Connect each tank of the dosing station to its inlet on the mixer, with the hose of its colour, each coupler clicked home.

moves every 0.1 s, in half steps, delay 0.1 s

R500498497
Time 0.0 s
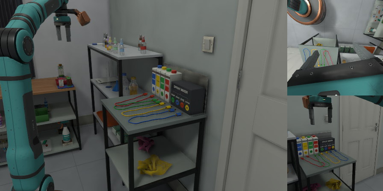C519 R387526573500600500432500573110

B496501500
B487504500
R496496495 B473509500
B460513500
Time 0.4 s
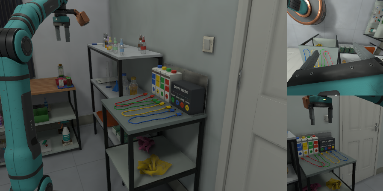C519 R384527572500600500432500573110

B449516500
B442518500
B438520501
B438520501
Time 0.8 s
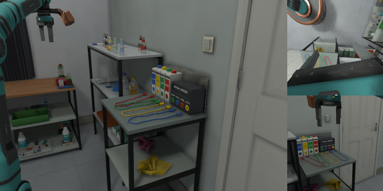C519 R363526562500600500432500573110

B441519501
B447517500
B456514500
B468510500
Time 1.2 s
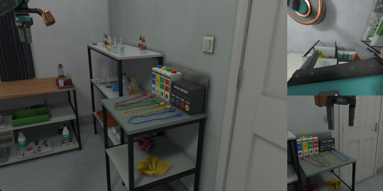C519 R341526552500600500432500573110

B482506500
hold
hold
hold
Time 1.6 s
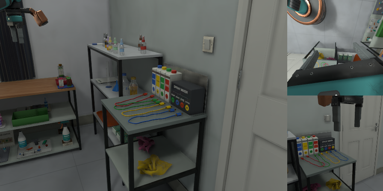C519 R335526549500600500432500573110

hold
hold
hold
hold
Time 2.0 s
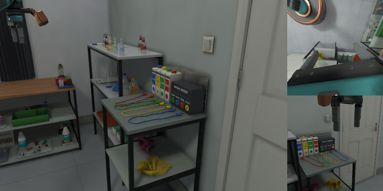C519 R335526549500600500432500573110

R520506500502502499460
R544516505505502496460
R578530512507504492460
R600540518510504490460
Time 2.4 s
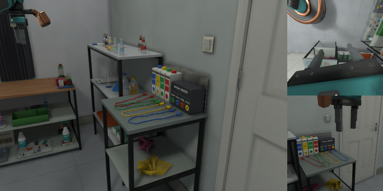C519 R340528550501600501433500574065

R614548520510506487473
R618548522510506487500
R620548521512506486500
R620548521512506486500
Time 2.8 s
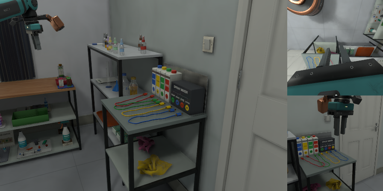C519 R360537554508599507435500576030

R622550519512506486500
R620550521509506486500
R621550522509508486500
R621548522509508486500
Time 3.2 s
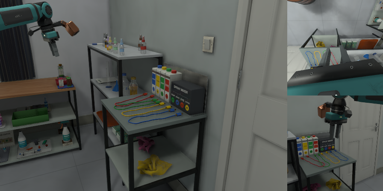C519 R381546558516598513438500579030

R620548521512506486500
R622548519511506484500
R620548521511506484500
R621548522509506486500
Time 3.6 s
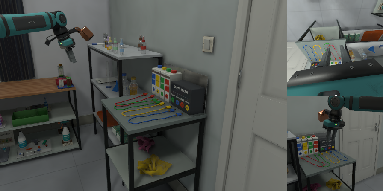C519 R403556563525595518441500581030

R621550522509506486500
R621550522509506486500
R621550522509508486500
R621548522511506484500
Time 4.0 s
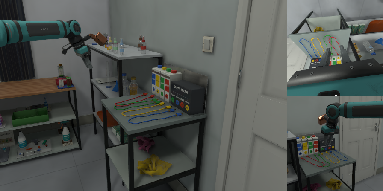C519 R425565567533592522445500583030

R621548522511506484500
R620548521509506486500
R618548522509508486500
R619550523509508486500
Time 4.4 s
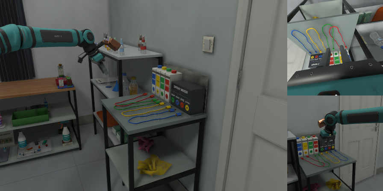C519 R447574571541588525448500585030

R619550523508506484500
R621548522508506484500
R621548522508506484500
R619548523508506484500
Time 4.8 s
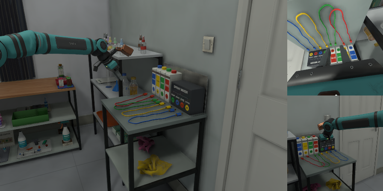C519 R468584576550582527452500588030

R619548523508506484500
R619550523508506484500
R621550522508506484500
R618550522508506484500
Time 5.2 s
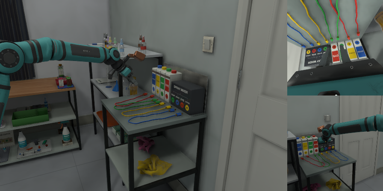C519 R490593580558576529455500589030

R617554523509506486500
R611558525508506487500
R603570525506506488500
R589578523504504489500
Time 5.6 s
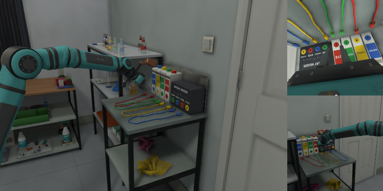C519 R511604585565570530458500591030

R564572519
R540556513
R518528507
R506510501
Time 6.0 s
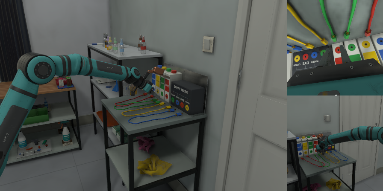C519 R522616588568567530459500591030

hold
hold
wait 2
R499494498
hold
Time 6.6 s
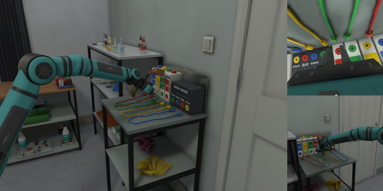C519 R523617588568567530459500591030

hold
hold
hold
R498512501500502500500
R501528504500504500500
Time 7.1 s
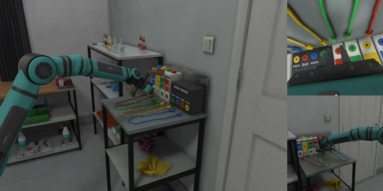C519 R523617588568567530460500591030

R501540504500504500500
R501538502500504500500
R499526498
R499518498
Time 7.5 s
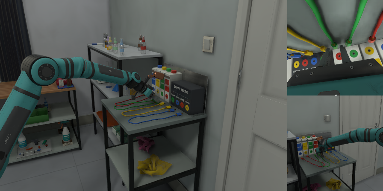C519 R523624589569567528462500592030

hold
hold
hold
R499496498500500500470
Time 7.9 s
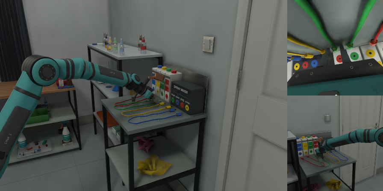C519 R523626589569567528462500593030

hold
hold
R499498498
R499488498
R499470498
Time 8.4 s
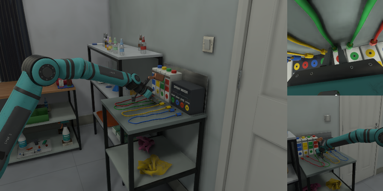C519 R523626589569567528462500593017

R509450488500498500500
R524440472500496500500
R547450450500494500500
R563472433502494499500
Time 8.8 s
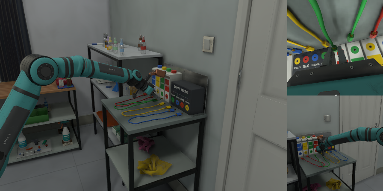C519 R525618587568567529461500592017

R567496435502494499500
R556510451
R537512473500498500500
R517508490
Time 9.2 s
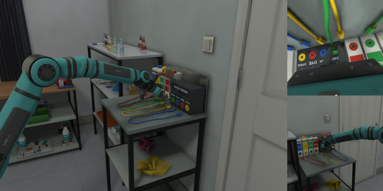C519 R536617577567567532458500591017

hold
hold
hold
R504496502
R509494506
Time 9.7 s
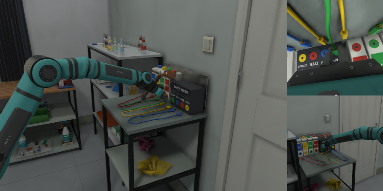C519 R538618576567567532458500591017

R515496506
R519496508
R522498509
R526498511500500497500
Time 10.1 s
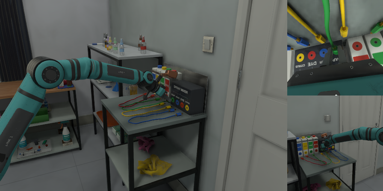C519 R541618577567567532457500590017

R530496513
R531496515
hold
R526498511504498492500
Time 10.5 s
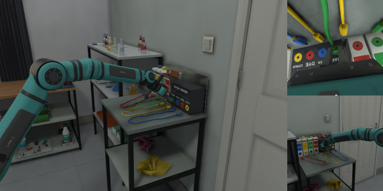C519 R542618578566569530458501591018

R523498511506498491500
hold
hold
R526498511
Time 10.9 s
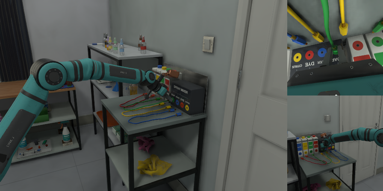C519 R543618579566568531457500590018

R528498511
hold
hold
R510496503504500495500
R498496497502500496500
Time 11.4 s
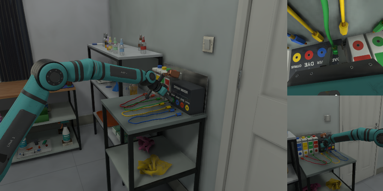C519 R543618579566568531457500590018

R494496495
hold
hold
R496496495500502500500
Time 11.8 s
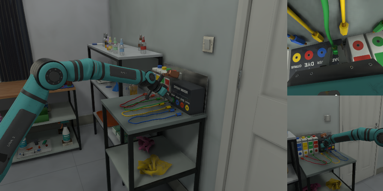C519 R543618579567567532457500590018

hold
hold
R496496495500502500513
hold
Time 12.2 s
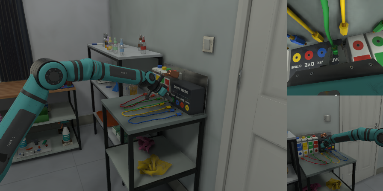C519 R543618579567567532457500590018

hold
hold
R497496500
R486482495
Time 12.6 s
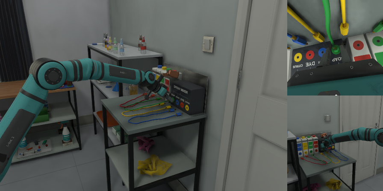C519 R543618578567567531458500591031

R475468496
R458458517502500496500
R446464545504498492500
R440478574504498489500
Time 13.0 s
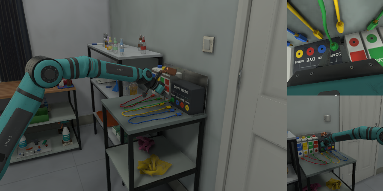C519 R538613579568566532458500591031

R441490591506496488500
R444502599506498488500
R449510595506498488500
R460516577
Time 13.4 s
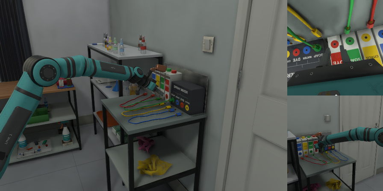C519 R528612596572560535456500590031

R471516551
R485508526
hold
hold
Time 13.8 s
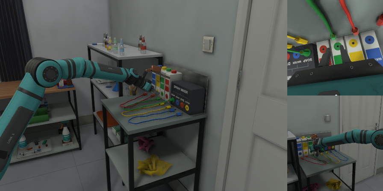C519 R523615605574557536456500590031

hold
R506516501
R511534502
R512550503
R508546501
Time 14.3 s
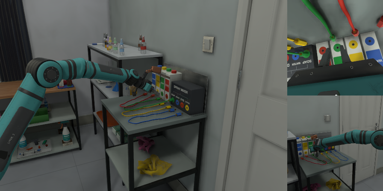C519 R524618605573558536456500590031

R502534499
R499522498
R499510498
hold
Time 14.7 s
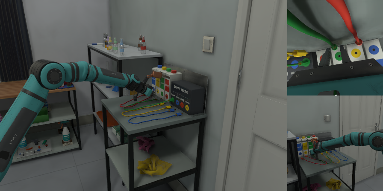C519 R525625606574557536456500590031

hold
R500496497500500500470
hold
hold
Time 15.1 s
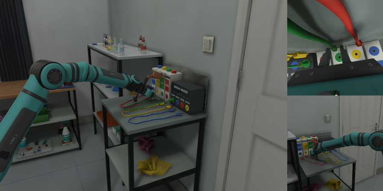C519 R525626606574557536456500590022

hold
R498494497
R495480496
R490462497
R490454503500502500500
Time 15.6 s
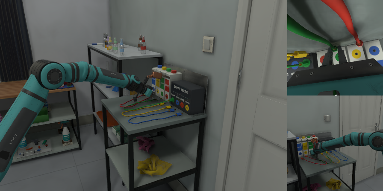C519 R525625606574558536456500590018

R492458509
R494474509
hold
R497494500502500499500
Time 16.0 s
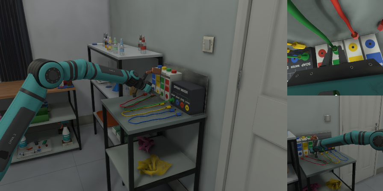C519 R524618607574558535457500590019

hold
hold
hold
R505516494
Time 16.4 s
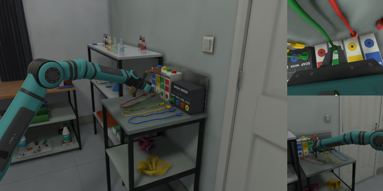C519 R523618607574557535457500590017

R512534489500498500500
R512542489
R505532494500500500510
R500514497500500500504
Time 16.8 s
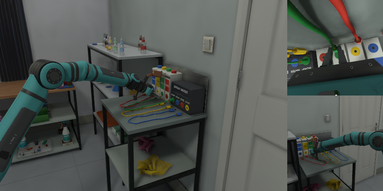C519 R525624606574557536456500590017

hold
R500500497
hold
R499500498500500500479
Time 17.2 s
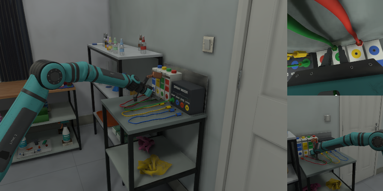C519 R525625606574557536456500590021

hold
R499494498
R495480496
R492464496
R490454503
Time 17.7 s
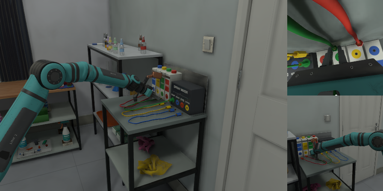C519 R525625606574557536456500590018

R492458509500502500500
R496474511
hold
hold
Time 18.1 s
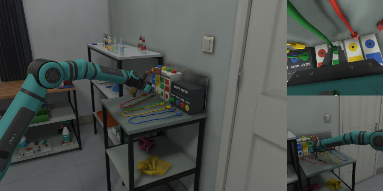C519 R524618607574558535457500590018

hold
R503494500502500499500
R510494503
R515496504502502499500
R519498506
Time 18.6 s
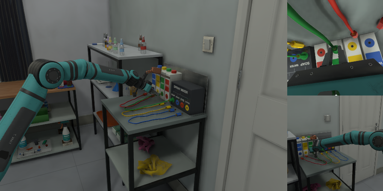C519 R524618608574557535457500590018

R522498509502500499500
R527496513
R535496514502498496500
R536496515502498493500
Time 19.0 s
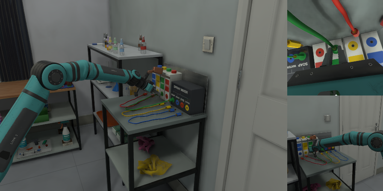C519 R527618609574557535457500591018

R536496515
hold
hold
hold
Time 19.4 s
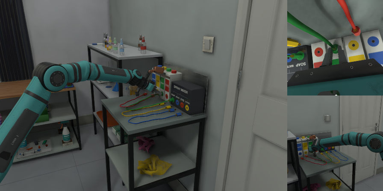C519 R529618610574557535457501590018

hold
R510498503503500498500
R496498495
R492498493502500499500
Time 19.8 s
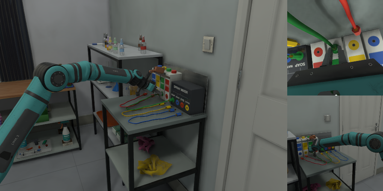C519 R529618610574557535457500590017

hold
hold
hold
R497498492500502503513
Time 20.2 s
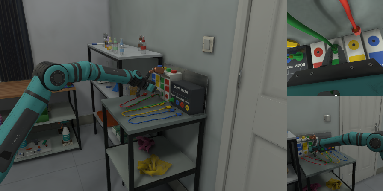C519 R529618610575556536457500590017

R495498494
hold
hold
R495490496
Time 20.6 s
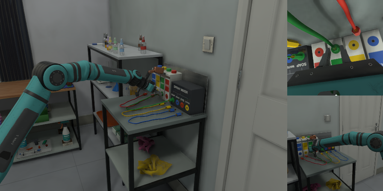C519 R528618609575557535457500590030

R484474489
R481462467
R488460437
R505472406
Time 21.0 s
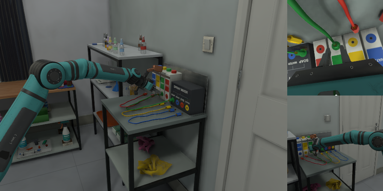C519 R526614606575557535457500590030

R520484390498500501500
R530494383
R532496382
R533498381
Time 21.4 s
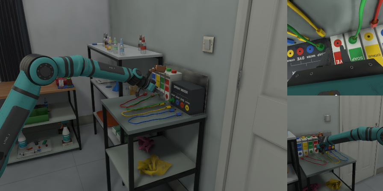C519 R530611587574557535457500590030

R532498379
R533500383500502503500
R533506386
R530512403
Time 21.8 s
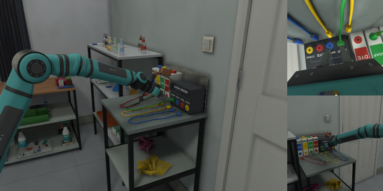C519 R536612566574558535458500591030

R525518427
R515514456
R506508481
R501500494
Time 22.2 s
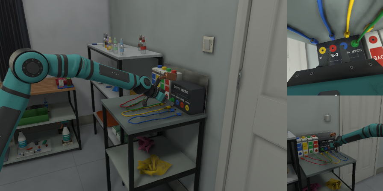C519 R540615554574558535458499591030

hold
hold
hold
R504514502
R509532506500502500500
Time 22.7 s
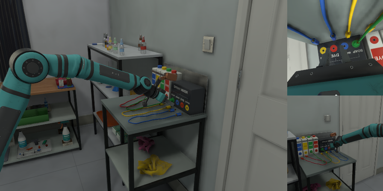C519 R541615554574558534458500591030

R511548504500504500500
R505546504
R501534502
R498522501
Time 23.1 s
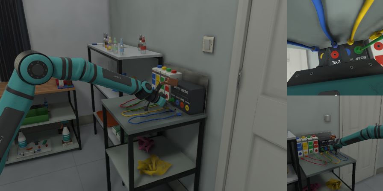C519 R542623554574558533460500591030

hold
hold
hold
R499496498500500500470
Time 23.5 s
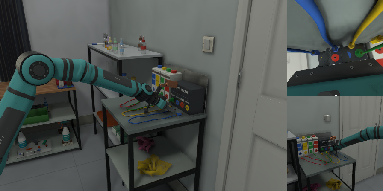C519 R542625555574558533460500591030

hold
R499498498
hold
R497496500
R497482500
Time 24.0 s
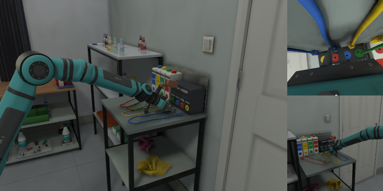C519 R542625555574558533460500591017

R497466500500498500500
R497444500
R497436500499496498500
R499440498
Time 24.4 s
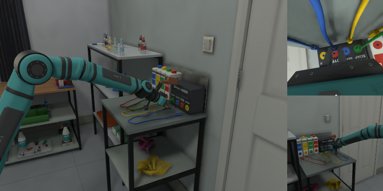C519 R542619555574558534459500591017

R499452498500496500500
R499472498
hold
R498494501
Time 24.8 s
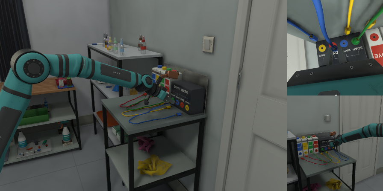C519 R542612554573558535457500590017

hold
hold
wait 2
R490496517
R480496540
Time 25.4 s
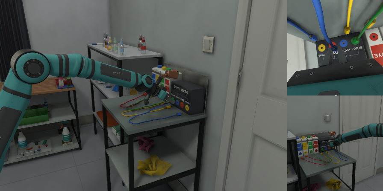C519 R542612555573558535457500590017

R466496575
R456498598
R449498613501500502500
R447498619
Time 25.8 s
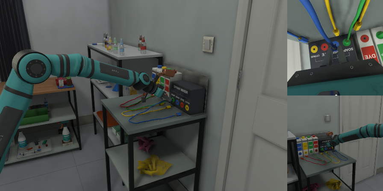C519 R538612566573558535457500590017

R447496619503500500500
R447496619
R447498617503500500500
R447496617
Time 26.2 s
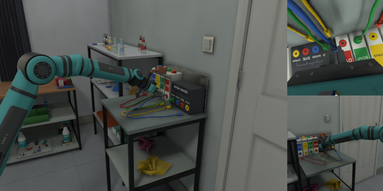C519 R528612587573558535457499590017

R447498617
R447496617
R447498617501500502500
R449498615
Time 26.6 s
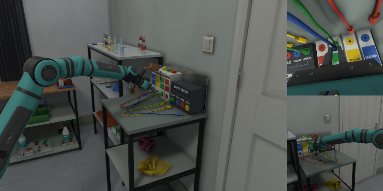C519 R519612608573559535457498590017

R455504611503500500500
R464514599
R482526573
R495530546
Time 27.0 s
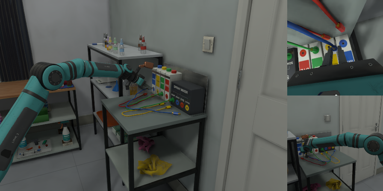C519 R511613629573559536458497591017

R503522518
R502508503
hold
hold
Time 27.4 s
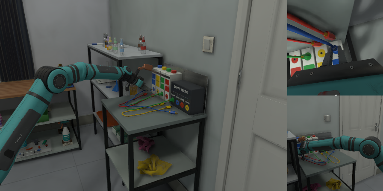C519 R510618635573558536457497590017

hold
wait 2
R502494496
hold
hold
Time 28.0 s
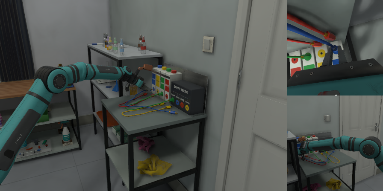C519 R510618635573559536457497590017

hold
R503498500
R510498503
R515498506
R519496506
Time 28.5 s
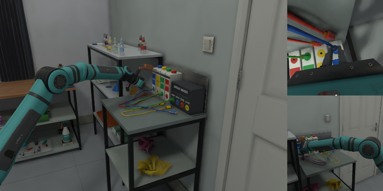C519 R511618636573559536457497590017

R523494508502498499500
R527496510
R531498512503498498500
R535498514504498495500
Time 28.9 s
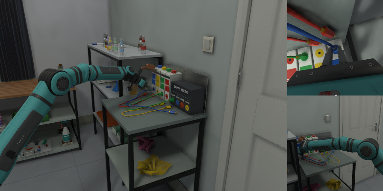C519 R515618637572559537457497590017

R530498513
hold
hold
R507498502503500498500
R495498496502500499500
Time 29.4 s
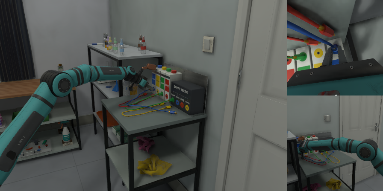C519 R516618638572559537457497590018

R494498495
hold
R498496494500502500500
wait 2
R498496494500502500513
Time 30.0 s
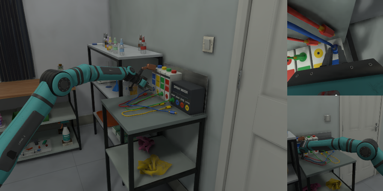C519 R516618638572558537457496590017

hold
hold
hold
R498496497
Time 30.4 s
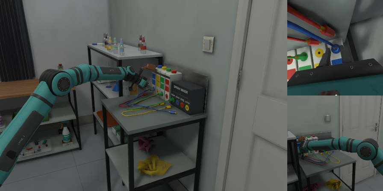C519 R516618637573558537457496590030

R488482491
R480466480500502500500
R485458449498510501500
R499464418498522504500
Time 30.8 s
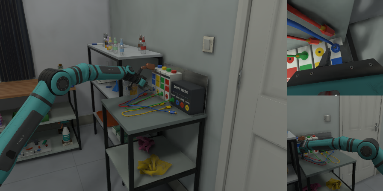C519 R514616636573558536457497590030

R520478393498532504500
R530490383498536504500
R537496378498538504500
R538498377496538505500
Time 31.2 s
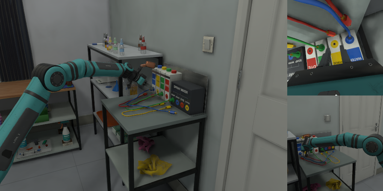C519 R516611620577560524473497596030

R540496376496538505500
R538498377496538505500
R540498376498540504500
R540496376498540504500
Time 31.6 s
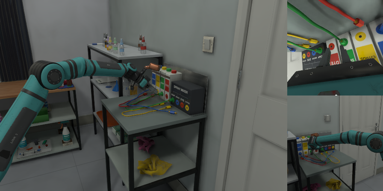C519 R523611599578562505495498600030

R538498377498540504500
R538498377498540507500
R538498377499538506500
R540498376499538506500
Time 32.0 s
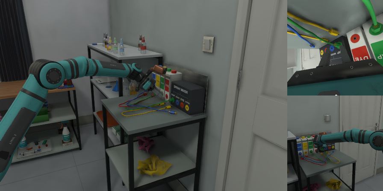C519 R530611577575564486520498598030

R539504379498534504500
R538512387498530504500
R530518410500520503500
R522518436
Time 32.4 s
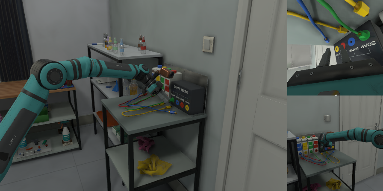C519 R537612555568567470540500592030

R512510466500504500500
hold
hold
hold
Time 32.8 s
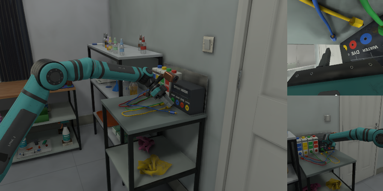C519 R540615547567567467545500590030

hold
hold
hold
R497498500
R497498502
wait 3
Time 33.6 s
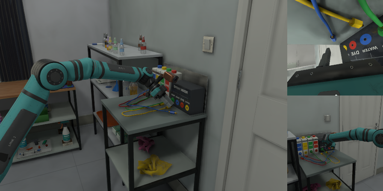C519 R540615548566567467545500590030

R504514495
R510532493
R510546493
R506544495
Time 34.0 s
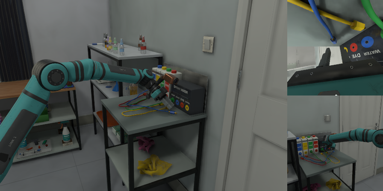C519 R541619547566567467545500589030

R500532497
R500522497
R499510498
hold
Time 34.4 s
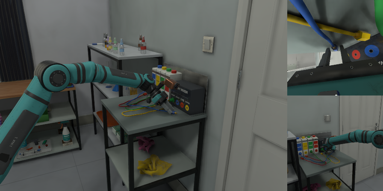C519 R542625547567567467545500589030

hold
R499498498500498500470
hold
hold
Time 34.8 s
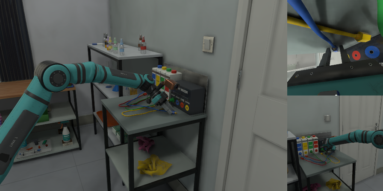C519 R542626546567567467544500590019

hold
R498492501
R498474501
R498454501500498500500
R498446507500486500500
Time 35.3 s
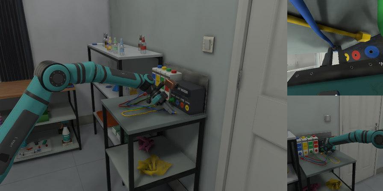C519 R542625547567567467544500590017

R498450514500472500500
R498466521500460500500
R498478524502456499500
R499490526502454499500
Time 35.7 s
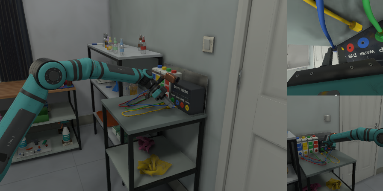C519 R542616549570567477531501595017

R499494526502454499500
R499496526502456499500
R499498526502456499500
R497498527500454500500
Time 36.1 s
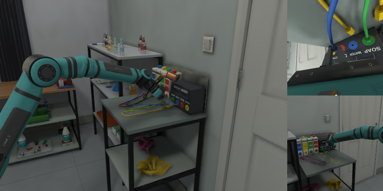C519 R542616554574567497503500600017

R497500527501454502500
R499500528501454502500
R501502529503458500500
R505506531502464499500
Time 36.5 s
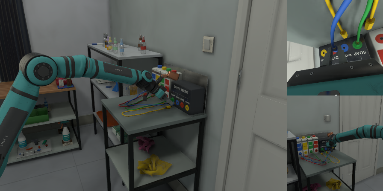C519 R542616559572567518475500597018

R507510532502472499500
R507508522
hold
R498498501500498500500
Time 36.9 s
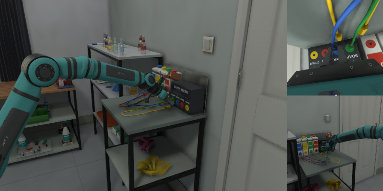C519 R543618564567567531458500591018

hold
hold
R504498502500502500500
R510498503
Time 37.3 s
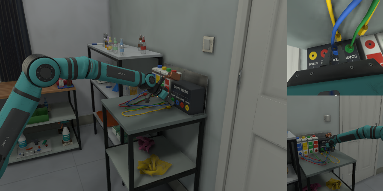C519 R543618565567567532457500590018

R515500506
R519498508
R523496511
R526496511500500497500
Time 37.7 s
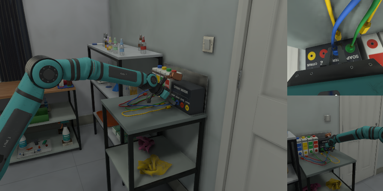C519 R546618566567567531458500591018

R532498513502500496500
R535498517502500493500
R531498515
hold
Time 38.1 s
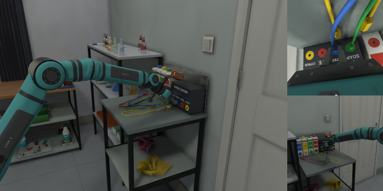C519 R548618567567568530458501591018

hold
hold
R507498502504500495500
R496498498503500498500
R494498495
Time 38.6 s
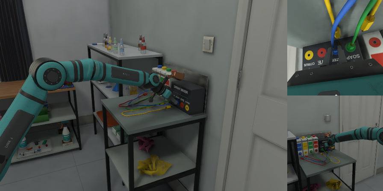C519 R549618568568567531458501591018

hold
hold
hold
R496498495498502501513
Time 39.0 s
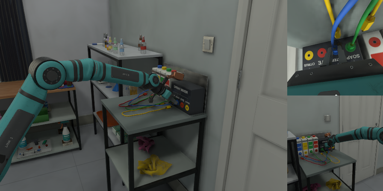C519 R549618568568566532458500591018

hold
R496496498
hold
R490490497
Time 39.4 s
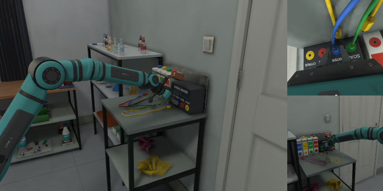C519 R548618567568567531459500591031

R476474491
R448466491500498500500
R417474499500494500500
R406490510500492500482
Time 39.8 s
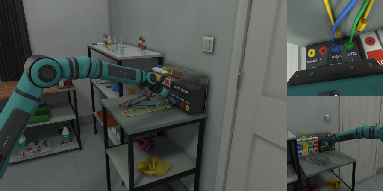C519 R543615566568567531458500591031

R415502513500492500500
R444504512
R474502505
hold
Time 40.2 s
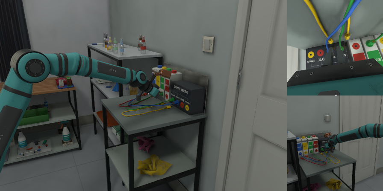C519 R530615568567566534454500589013

hold
hold
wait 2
R510502500506500488500
R518508501510500480500
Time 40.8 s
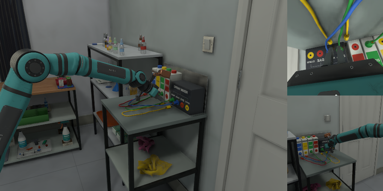C519 R529615568566567534454500589013

R517528502510500480500
R510542500507498490514
R510540487
R518522474502500499500
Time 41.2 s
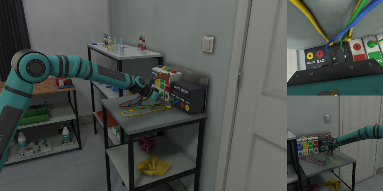C519 R532620569573558537454500589014

R517506475
hold
hold
hold
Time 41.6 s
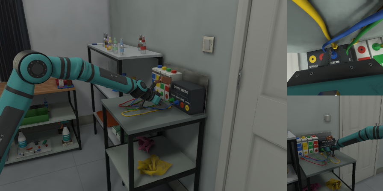C519 R535623565573557538454500589026

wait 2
R510504500500498500500
R517510502
R522514503
R519510506500498500500
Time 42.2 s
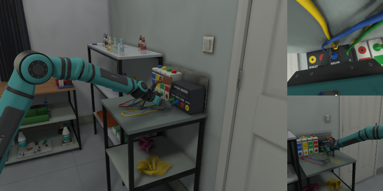C519 R536624565572557538453500588026

R512506506
R507502502500498500474
R504500502500500500500
hold
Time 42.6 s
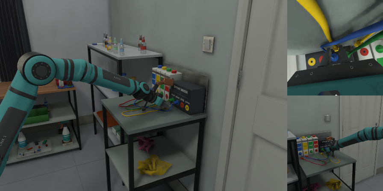C519 R538625566572557539453500588024

hold
R500498503
R495490514
R489478523
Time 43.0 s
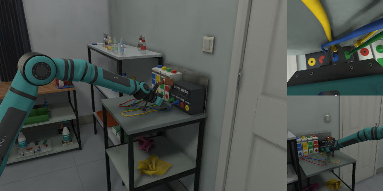C519 R538625566572558538453500588017

R489454523500502500500
R491436514500506500500
R494430505500508500500
R496442501
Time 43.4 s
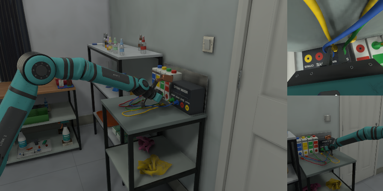C519 R537619570573558537454500589017

R499464498500504500500
hold
hold
hold
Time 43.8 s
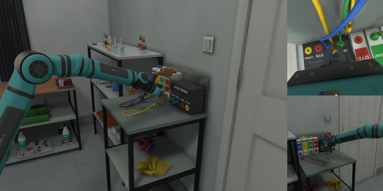C519 R537612570574558535457500590017

R506496485
R516496468
R530496440500498500500
R540498420
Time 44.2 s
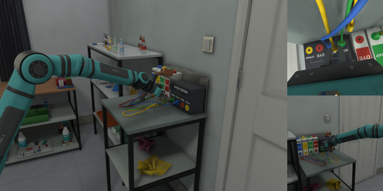C519 R538612568574558535457500590017

R547496405500496500500
R550498403
R550508413
R548520427
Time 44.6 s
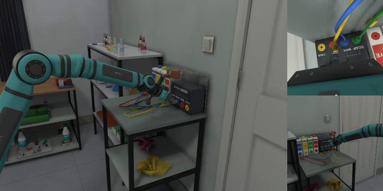C519 R546612553573558537455500589017

R537528453499500498500
R525528474
R511520492
hold
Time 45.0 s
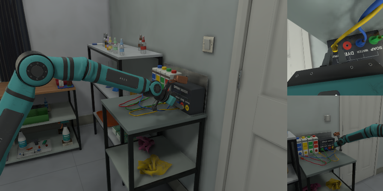C519 R553617543573558537455500589017

hold
hold
R498494501500498500500
hold
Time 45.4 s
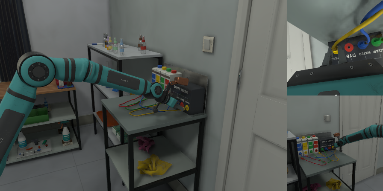C519 R554618542573558537455500589017

R499496498
hold
hold
R501494502502498496500
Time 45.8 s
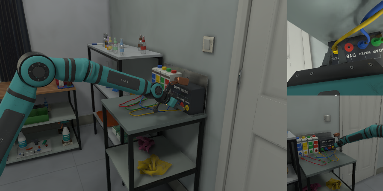C519 R554618542573558537454500589017

R504494505504496495500
R509494506
R513496508
R520496510
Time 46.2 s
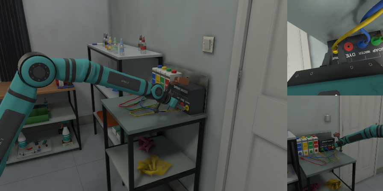C519 R555618543573556539453500588017

R525498514500500497500
R531496515501500494500
R536496518502498493500
R531496515
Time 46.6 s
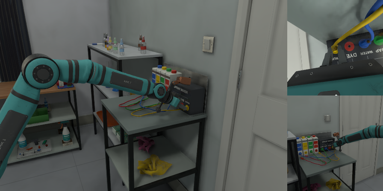C519 R558618544573556538453500588017

hold
hold
R522498513504500492500
R522498513
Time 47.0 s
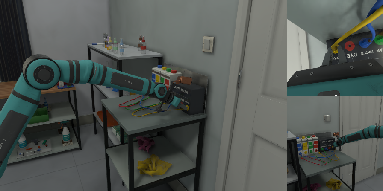C519 R559618544573557539453500588017

hold
hold
R508496504502498496500
R497496500502498499500
R494496499
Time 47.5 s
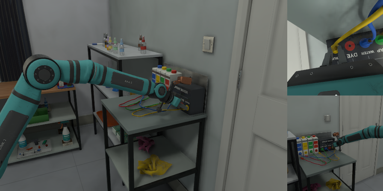C519 R559618545573556538454500589017

R494496499
hold
hold
hold
R494496499500500500513
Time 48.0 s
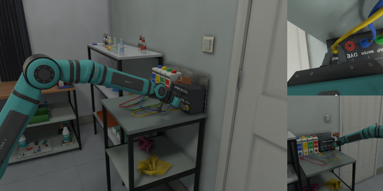C519 R559618545574555539453500588017

hold
hold
hold
R496496501
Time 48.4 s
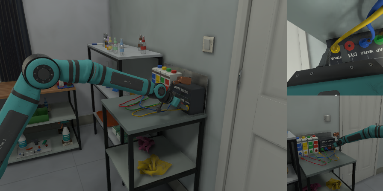C519 R559617544573556539453500588030

R485480496
R470464500500498500500
R451458529500492500500
R440470567500488503500
R435484601498484504500
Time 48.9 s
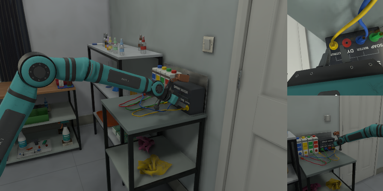C519 R555613545573556540452500588030

R436492615496482505500
R437496619496480505500
R437496619498480504500
R437496619498480504500
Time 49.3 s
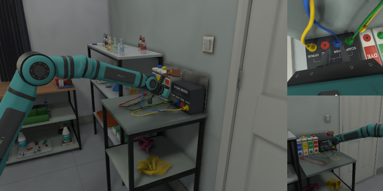C519 R543612564567558546443500582030

R437496619498480504500
R439498620498480504500
R438496618498480504500
R438496618497480502500
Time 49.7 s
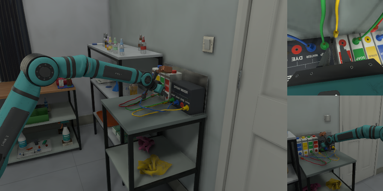C519 R532611586559561553433500575030

R440498617497480502500
R440502617497482502500
R444510612498484504500
R454514589500488503500
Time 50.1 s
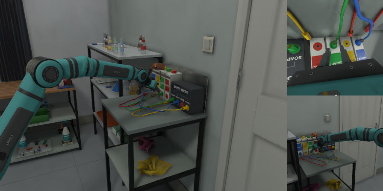C519 R522612607551563558425501566030

R467518562
R483510530
R492504513
R498498501
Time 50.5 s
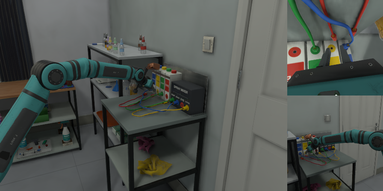C519 R515615621548564560422500562030

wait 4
R500496497
hold
hold
R504514502
R509532506500502500500
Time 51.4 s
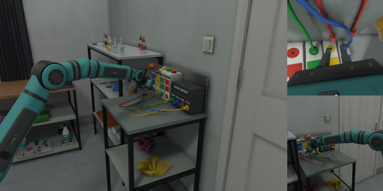C519 R515615621547564560422500562030

R509546506
R505544504
R500532500
R499522498
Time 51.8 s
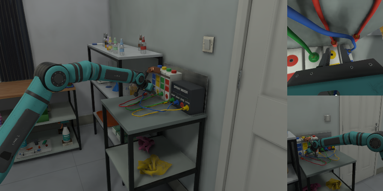C519 R516622622548564560422500563030

R499510498
hold
hold
R500496497500500500470
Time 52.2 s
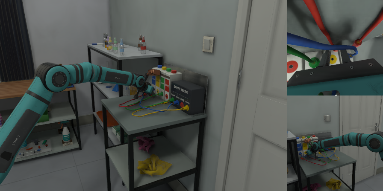C519 R516626622548564560422500563030

hold
hold
hold
R499488498500504500500
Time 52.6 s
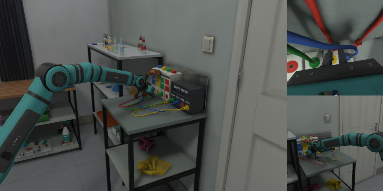C519 R517625622548564560422500563018

R496474498500510500500
R496454498500518500500
R495438496499526498500
R496436495499526498500
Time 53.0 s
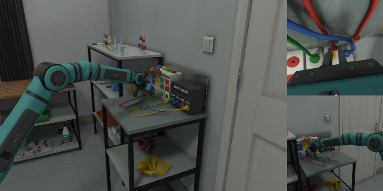C519 R516621622552565556427500568018

R495446496499524498500
R496462498502516499500
R498480497
hold
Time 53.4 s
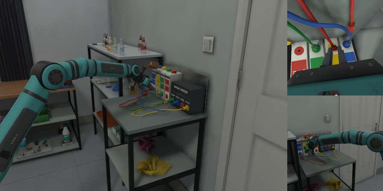C519 R515612622559564548437500577018

R500494497
hold
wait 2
R508496477500502500500
R518496454500506500500
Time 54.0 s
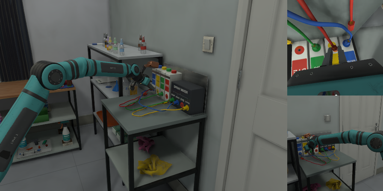C519 R515612622560564549437500578018

R533496421500508500500
R542496399498510501500
R549498384498512501500
R552496379500514500500
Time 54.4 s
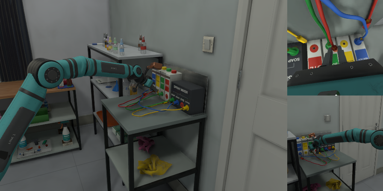C519 R522612608562564545441500581018

R552498379500514500500
R554498378500512500500
R551498377498512501500
R552496379500512500500
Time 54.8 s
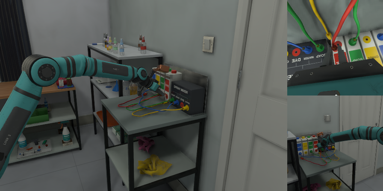C519 R531612586565564541447500585018

R551496380500514500500
R551498380499514498500
R551504387497512500500
R549514401498510501500
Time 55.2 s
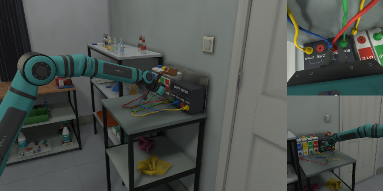C519 R541612565568564535454500589018

R544528432
R531532462500504500500
R516524485
R505510496
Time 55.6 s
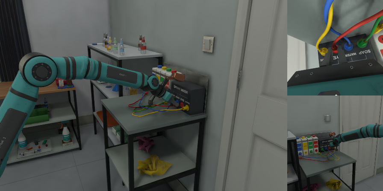C519 R548617553569565532458500591018

hold
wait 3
R497496502
hold
hold
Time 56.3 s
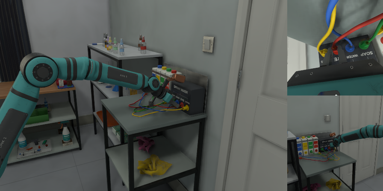C519 R549618553569565532458500591018

hold
R504498502
R508498504
R515498506
R516496508
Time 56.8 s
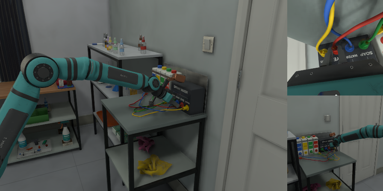C519 R550618554569565532458500591018

R523496511500500497500
R527496513
R531498515502500496500
R535498517504498495500
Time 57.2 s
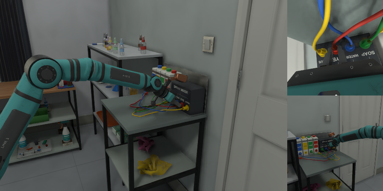C519 R552618555569565532458500591018

R534498515
R531498515504498492500
hold
hold
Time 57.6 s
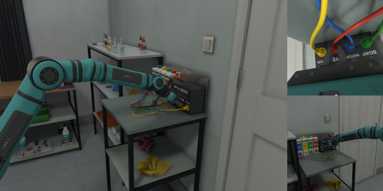C519 R554618556569565532458500591018

hold
R510498503501500494500
R496498498502500496500
R495498496500500497500
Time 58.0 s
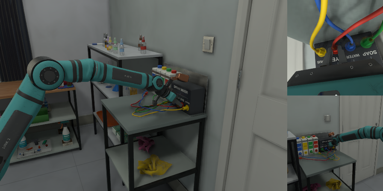C519 R554618556569565532458500591018

R495498496
hold
hold
R495498496500500500513
R495498496
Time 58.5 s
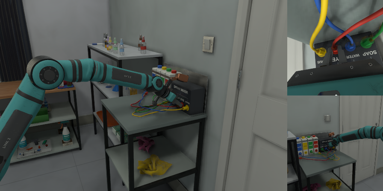C519 R554618556570564532458500591018

hold
hold
R493488498
R481472494
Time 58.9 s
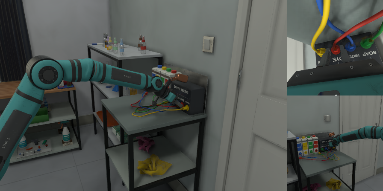C519 R554618556570564532458500591031

R462460509502498499500
R445460541502496496500
R437474577502492493500
R435486601502490493500
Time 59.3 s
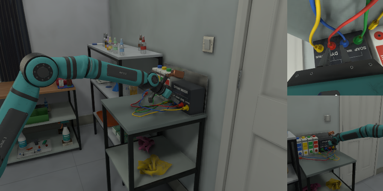C519 R547612559570563534457500590031

R440498610504488492500
R444506612504490492500
R454514599504492495500
R466516575
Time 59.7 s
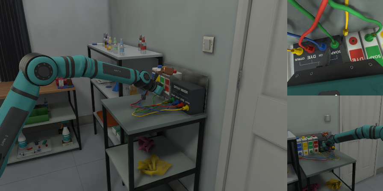C519 R537613579571559539451501587031

R482514546
R491506522502498499500
hold
R499496498
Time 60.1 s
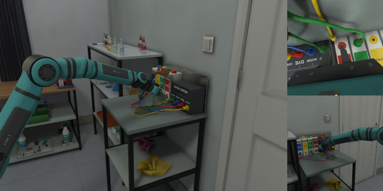C519 R533615587570558541450500586031

hold
hold
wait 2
R499496496
hold
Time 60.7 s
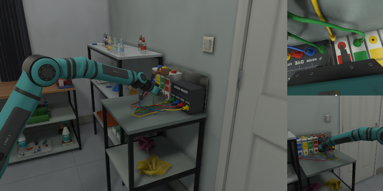C519 R533615587570558541449500586031

hold
R499496498
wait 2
R504514502500502500500
R509532506500504500500
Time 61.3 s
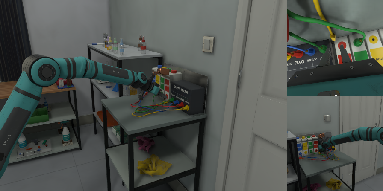C519 R533615587570558541449500586031

R509548506
R507546502
R502534499
R499520498
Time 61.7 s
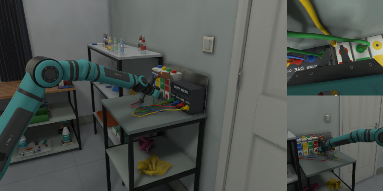C519 R535622588571558540451500587031

R499510498
R499502498
hold
R499496498500500500470
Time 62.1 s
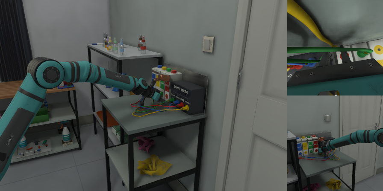C519 R535626588571558540451500587031

hold
hold
hold
R497494500
R496482498500502500500
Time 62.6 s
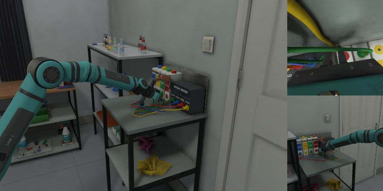C519 R535625588571558540451500587017

R492466496500506500500
R488446494500508500500
R484436492500508500500
R485440494500508500500
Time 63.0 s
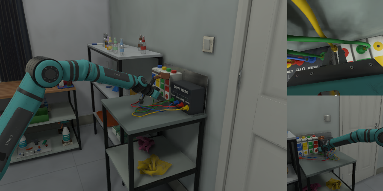C519 R534621587572558538453500588017

R488452494500506500500
R493470498
R496484498500502500500
hold
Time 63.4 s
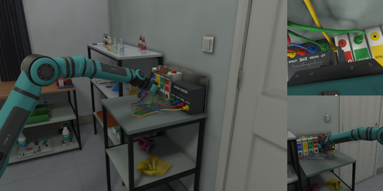C519 R532612586573558535457500590017

hold
R499498498
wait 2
R489496516
R477496537
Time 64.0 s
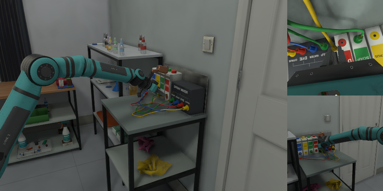C519 R532612587574558535457500590017

R461498569
R451498589500502500500
R443496605
R443498607
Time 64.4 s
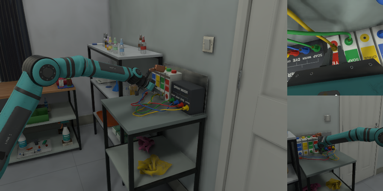C519 R527612597574558535457500590017

R448506601
R458516591
R477526567
R492530543
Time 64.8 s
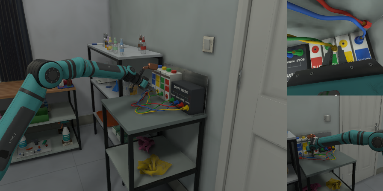C519 R518613615574558534458500591017

R502522519
hold
hold
R499494498500502500500
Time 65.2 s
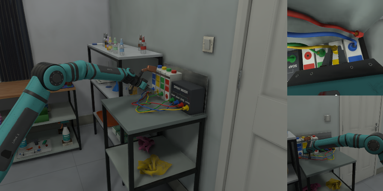C519 R517618621574558534458500591017

R499496498
hold
R500498497
R504496499
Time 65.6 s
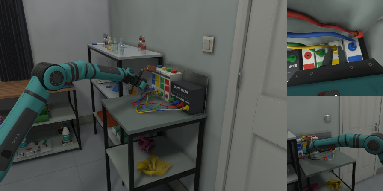C519 R517618621574558533458501591017

R511496502
R516496505
R520498507
R523498511
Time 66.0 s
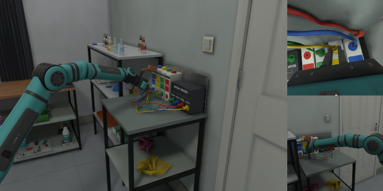C519 R518618622574558533458500591017

R527498513502500499500
R532498513503498498500
R536498515504498495500
R532498513
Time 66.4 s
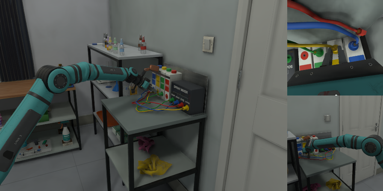C519 R521618623574559533459500591017

hold
R527500513505496494500
hold
hold
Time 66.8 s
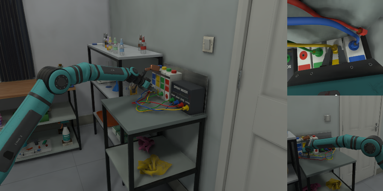C519 R522618624574559533458501591017

R510498503503500498500
R498500497503502500500
R496500495
hold
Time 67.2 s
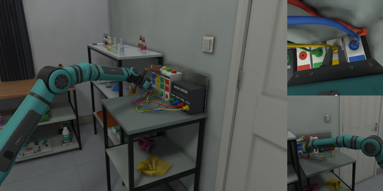C519 R522618624574559534458500591017

R498498494
hold
hold
R498498494498502501513
hold
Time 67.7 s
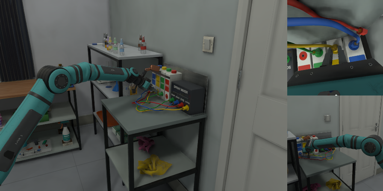C519 R522618624574558534458500591017

hold
R499498496500500500500
R494492495500498500500
R483478490500496500500
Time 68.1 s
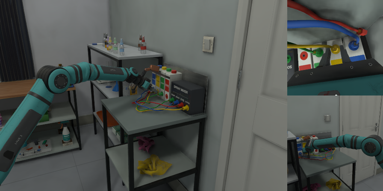C519 R522618624574559533459500591030

R470468487500486503500
R463468487498474504500
R464480492498464507500
R469488495496460505500
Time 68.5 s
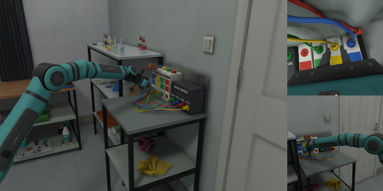C519 R517614622570560539452500588030

R473496497496460505500
R476496498496460505500
R477498499496458505500
R480500500496458505500
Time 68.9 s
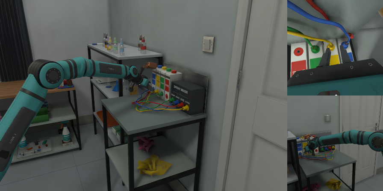C519 R512613622557563553432501573030

R478500501496458505500
R476498501496458505500
R476498501495458504486
R477498499495458504500
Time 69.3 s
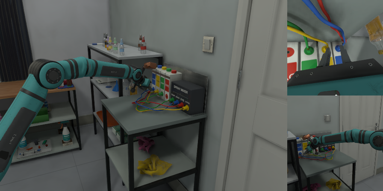C519 R508614622540566563416500554030

R478500501495460504500
R480500500495464504500
R487498500497474502500
R492498499
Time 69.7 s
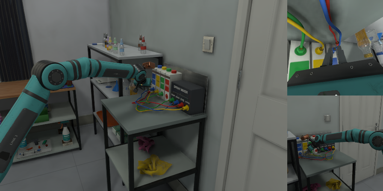C519 R505614623523569569405500531016

hold
hold
hold
hold
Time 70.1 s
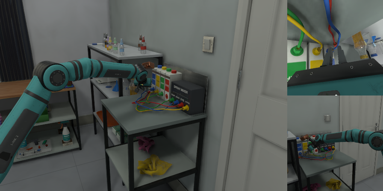C519 R504614623518569570403500526016

R503510488
R504526479
R503544480
R497552492
R494544499
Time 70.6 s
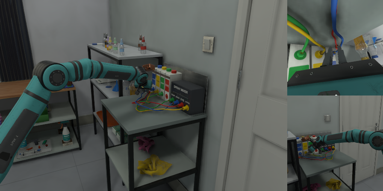C519 R505619620518569570403500526016

R496532501
hold
R497504500
hold
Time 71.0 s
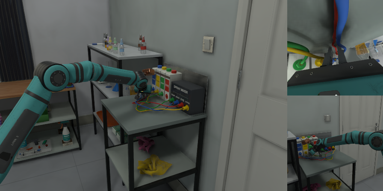C519 R504626620518569570403500526016

R499498498499500498490
hold
hold
hold
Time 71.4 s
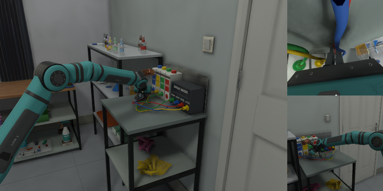C519 R504626620519570569403500526005

R496496488
R495496469500500500497
R491494447
R487494432
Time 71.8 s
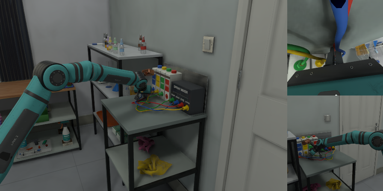C519 R503626619519570569403500526004

R484496425
R480496423
R476496428500500500509
R475498439
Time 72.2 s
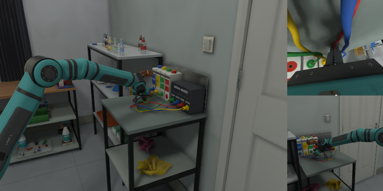C519 R501625606519569569403500526004

R481498457500500500510
hold
R497498492
hold
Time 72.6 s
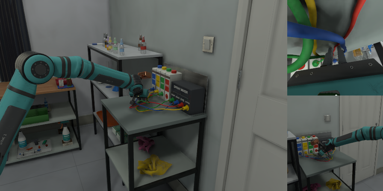C519 R498625598519569570403500526015

R500488500
R502470503
R510454517503502500500
R517450540509506498500
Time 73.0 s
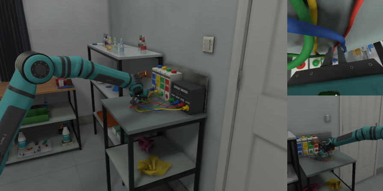C519 R498624598519569570403500526015

R522458563514510495500
R525470581518514494500
R523478578518514494503
R519486566515512494500
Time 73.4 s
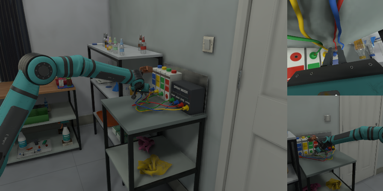C519 R502617608524564573405500531016

R513488540511508494500
R504490519
R501494504
hold
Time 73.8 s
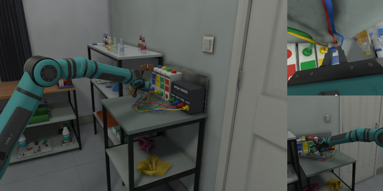C519 R505615617530558576407500536019

hold
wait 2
R508510514500498500496
R517522532499496498500
R528538551498494497500
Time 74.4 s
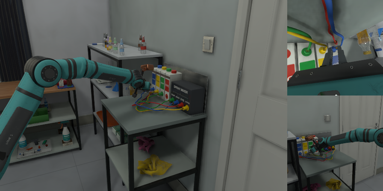C519 R505616618529558576407500536015

R529538559498494497500
R523534555
R516528548499498498500
R511520534
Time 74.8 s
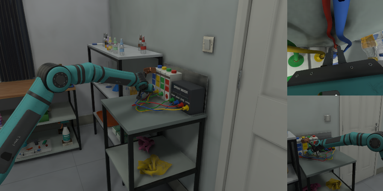C519 R510623629528559576406502533014

R506510521
R502500509
R500496503
hold
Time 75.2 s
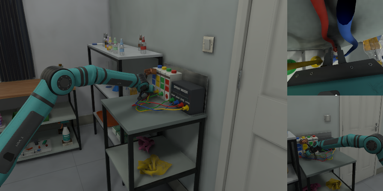C519 R511625632528559576406503533014

R500498500500500500486
hold
hold
hold
R496496488501500502500
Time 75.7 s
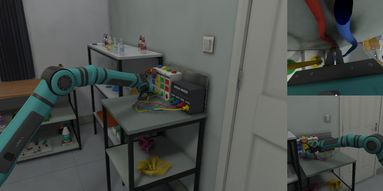C519 R511625633528559576405503533006

R492492469
R486488448502500503500
R484482432502500503500
R484470432502506503500
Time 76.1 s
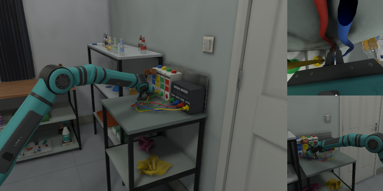C519 R510625629527559576405502533006

R487448442501518502500
R489434458500526500500
R490432470498528501500
R494450482500522500500
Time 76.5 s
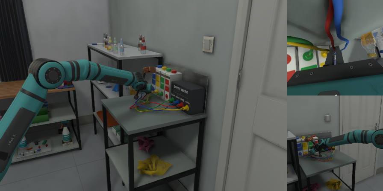C519 R508617618533558574409500541006

R497470490
hold
hold
hold
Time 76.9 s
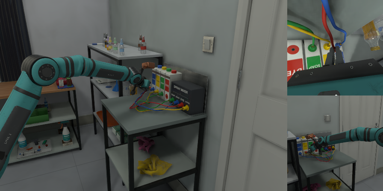C519 R507611616540558571413500549006

R508498484498512501500
R519500468498526501500
R527500455498536501500
R529498451497540500500
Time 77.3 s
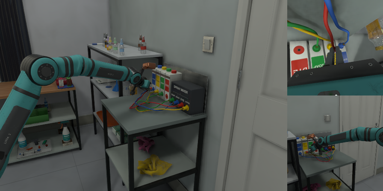C519 R509612613546559566418499557006

R532498449497542500500
R533498448498544501500
R533500448498546501500
R533500448498546501500
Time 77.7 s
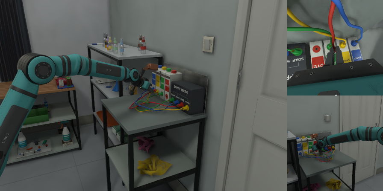C519 R515612604561560552435499576006

R537506445497544500500
R540516443497542500500
R537526450498530501500
R530532463500518500500
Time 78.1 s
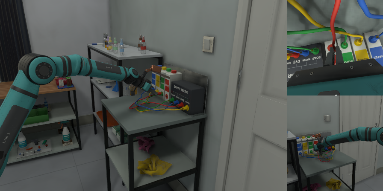C519 R522614594572561534458500591006

R518522477
R507510490
hold
hold
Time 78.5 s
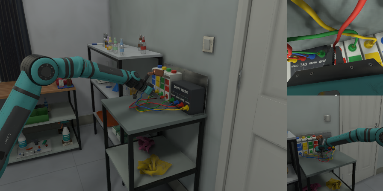C519 R525618591574561530462500593006

hold
R506498501
R510496503
R515498506
R515498506
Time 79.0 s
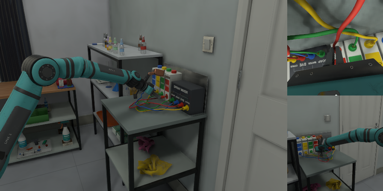C519 R527618591574561530462500593006

R518498507
R520496507
R516494505
hold
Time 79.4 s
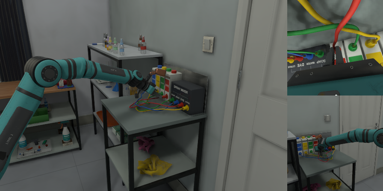C519 R529618593573562530462500593006

hold
hold
R514498505500498497500
R520498507502498496500
R528498511
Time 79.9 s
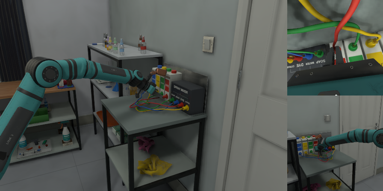C519 R529618593573562530462501592006

R532498513504498495500
R534500512
R531502512504498492500
hold
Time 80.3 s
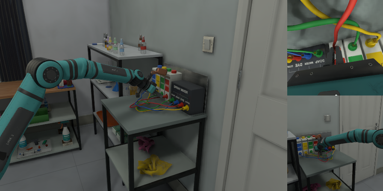C519 R530618593572562530461501592006

hold
hold
R530502507
hold
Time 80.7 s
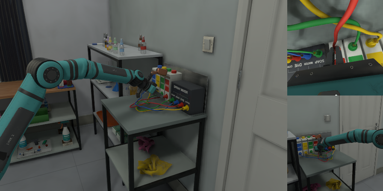C519 R531618594573561530461501592006

R529502506
hold
hold
R513500500502502496500
R498500497500502497500
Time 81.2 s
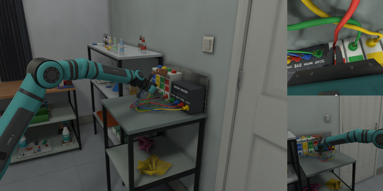C519 R531618594573561531461500592006

R495498494
R495498494500502500500
hold
hold
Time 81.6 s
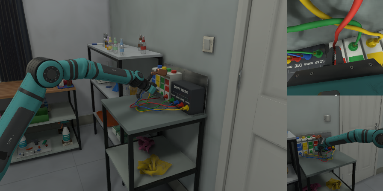C519 R531618594573560531461500592006

hold
R498498494498502501528
hold
hold
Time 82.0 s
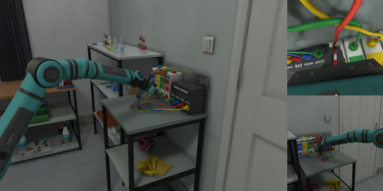C519 R531618593573561531461500592021

hold
R493488498
R484474492
R469454485
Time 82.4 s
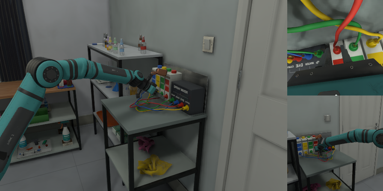C519 R530618593573561530462500592034

R456434478
R445424473
R440418470
R443426473
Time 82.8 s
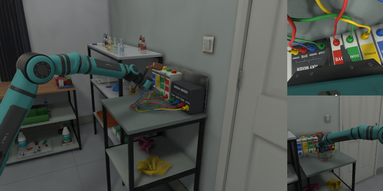C519 R522607589573561530462500592034

R454440479
R470462487
R487482492
hold
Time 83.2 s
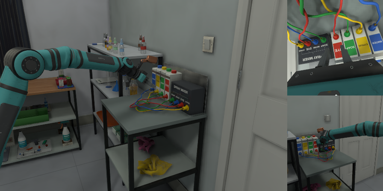C519 R515597586573561530462500592034

hold
hold
hold
hold
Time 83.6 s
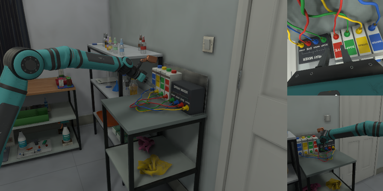C519 R514597586573561530462500592034

hold
hold
hold
hold
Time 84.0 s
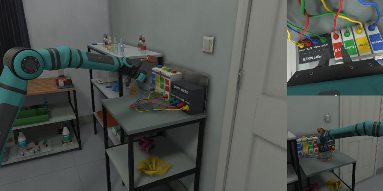C519 R514597586573561530462500592034

done
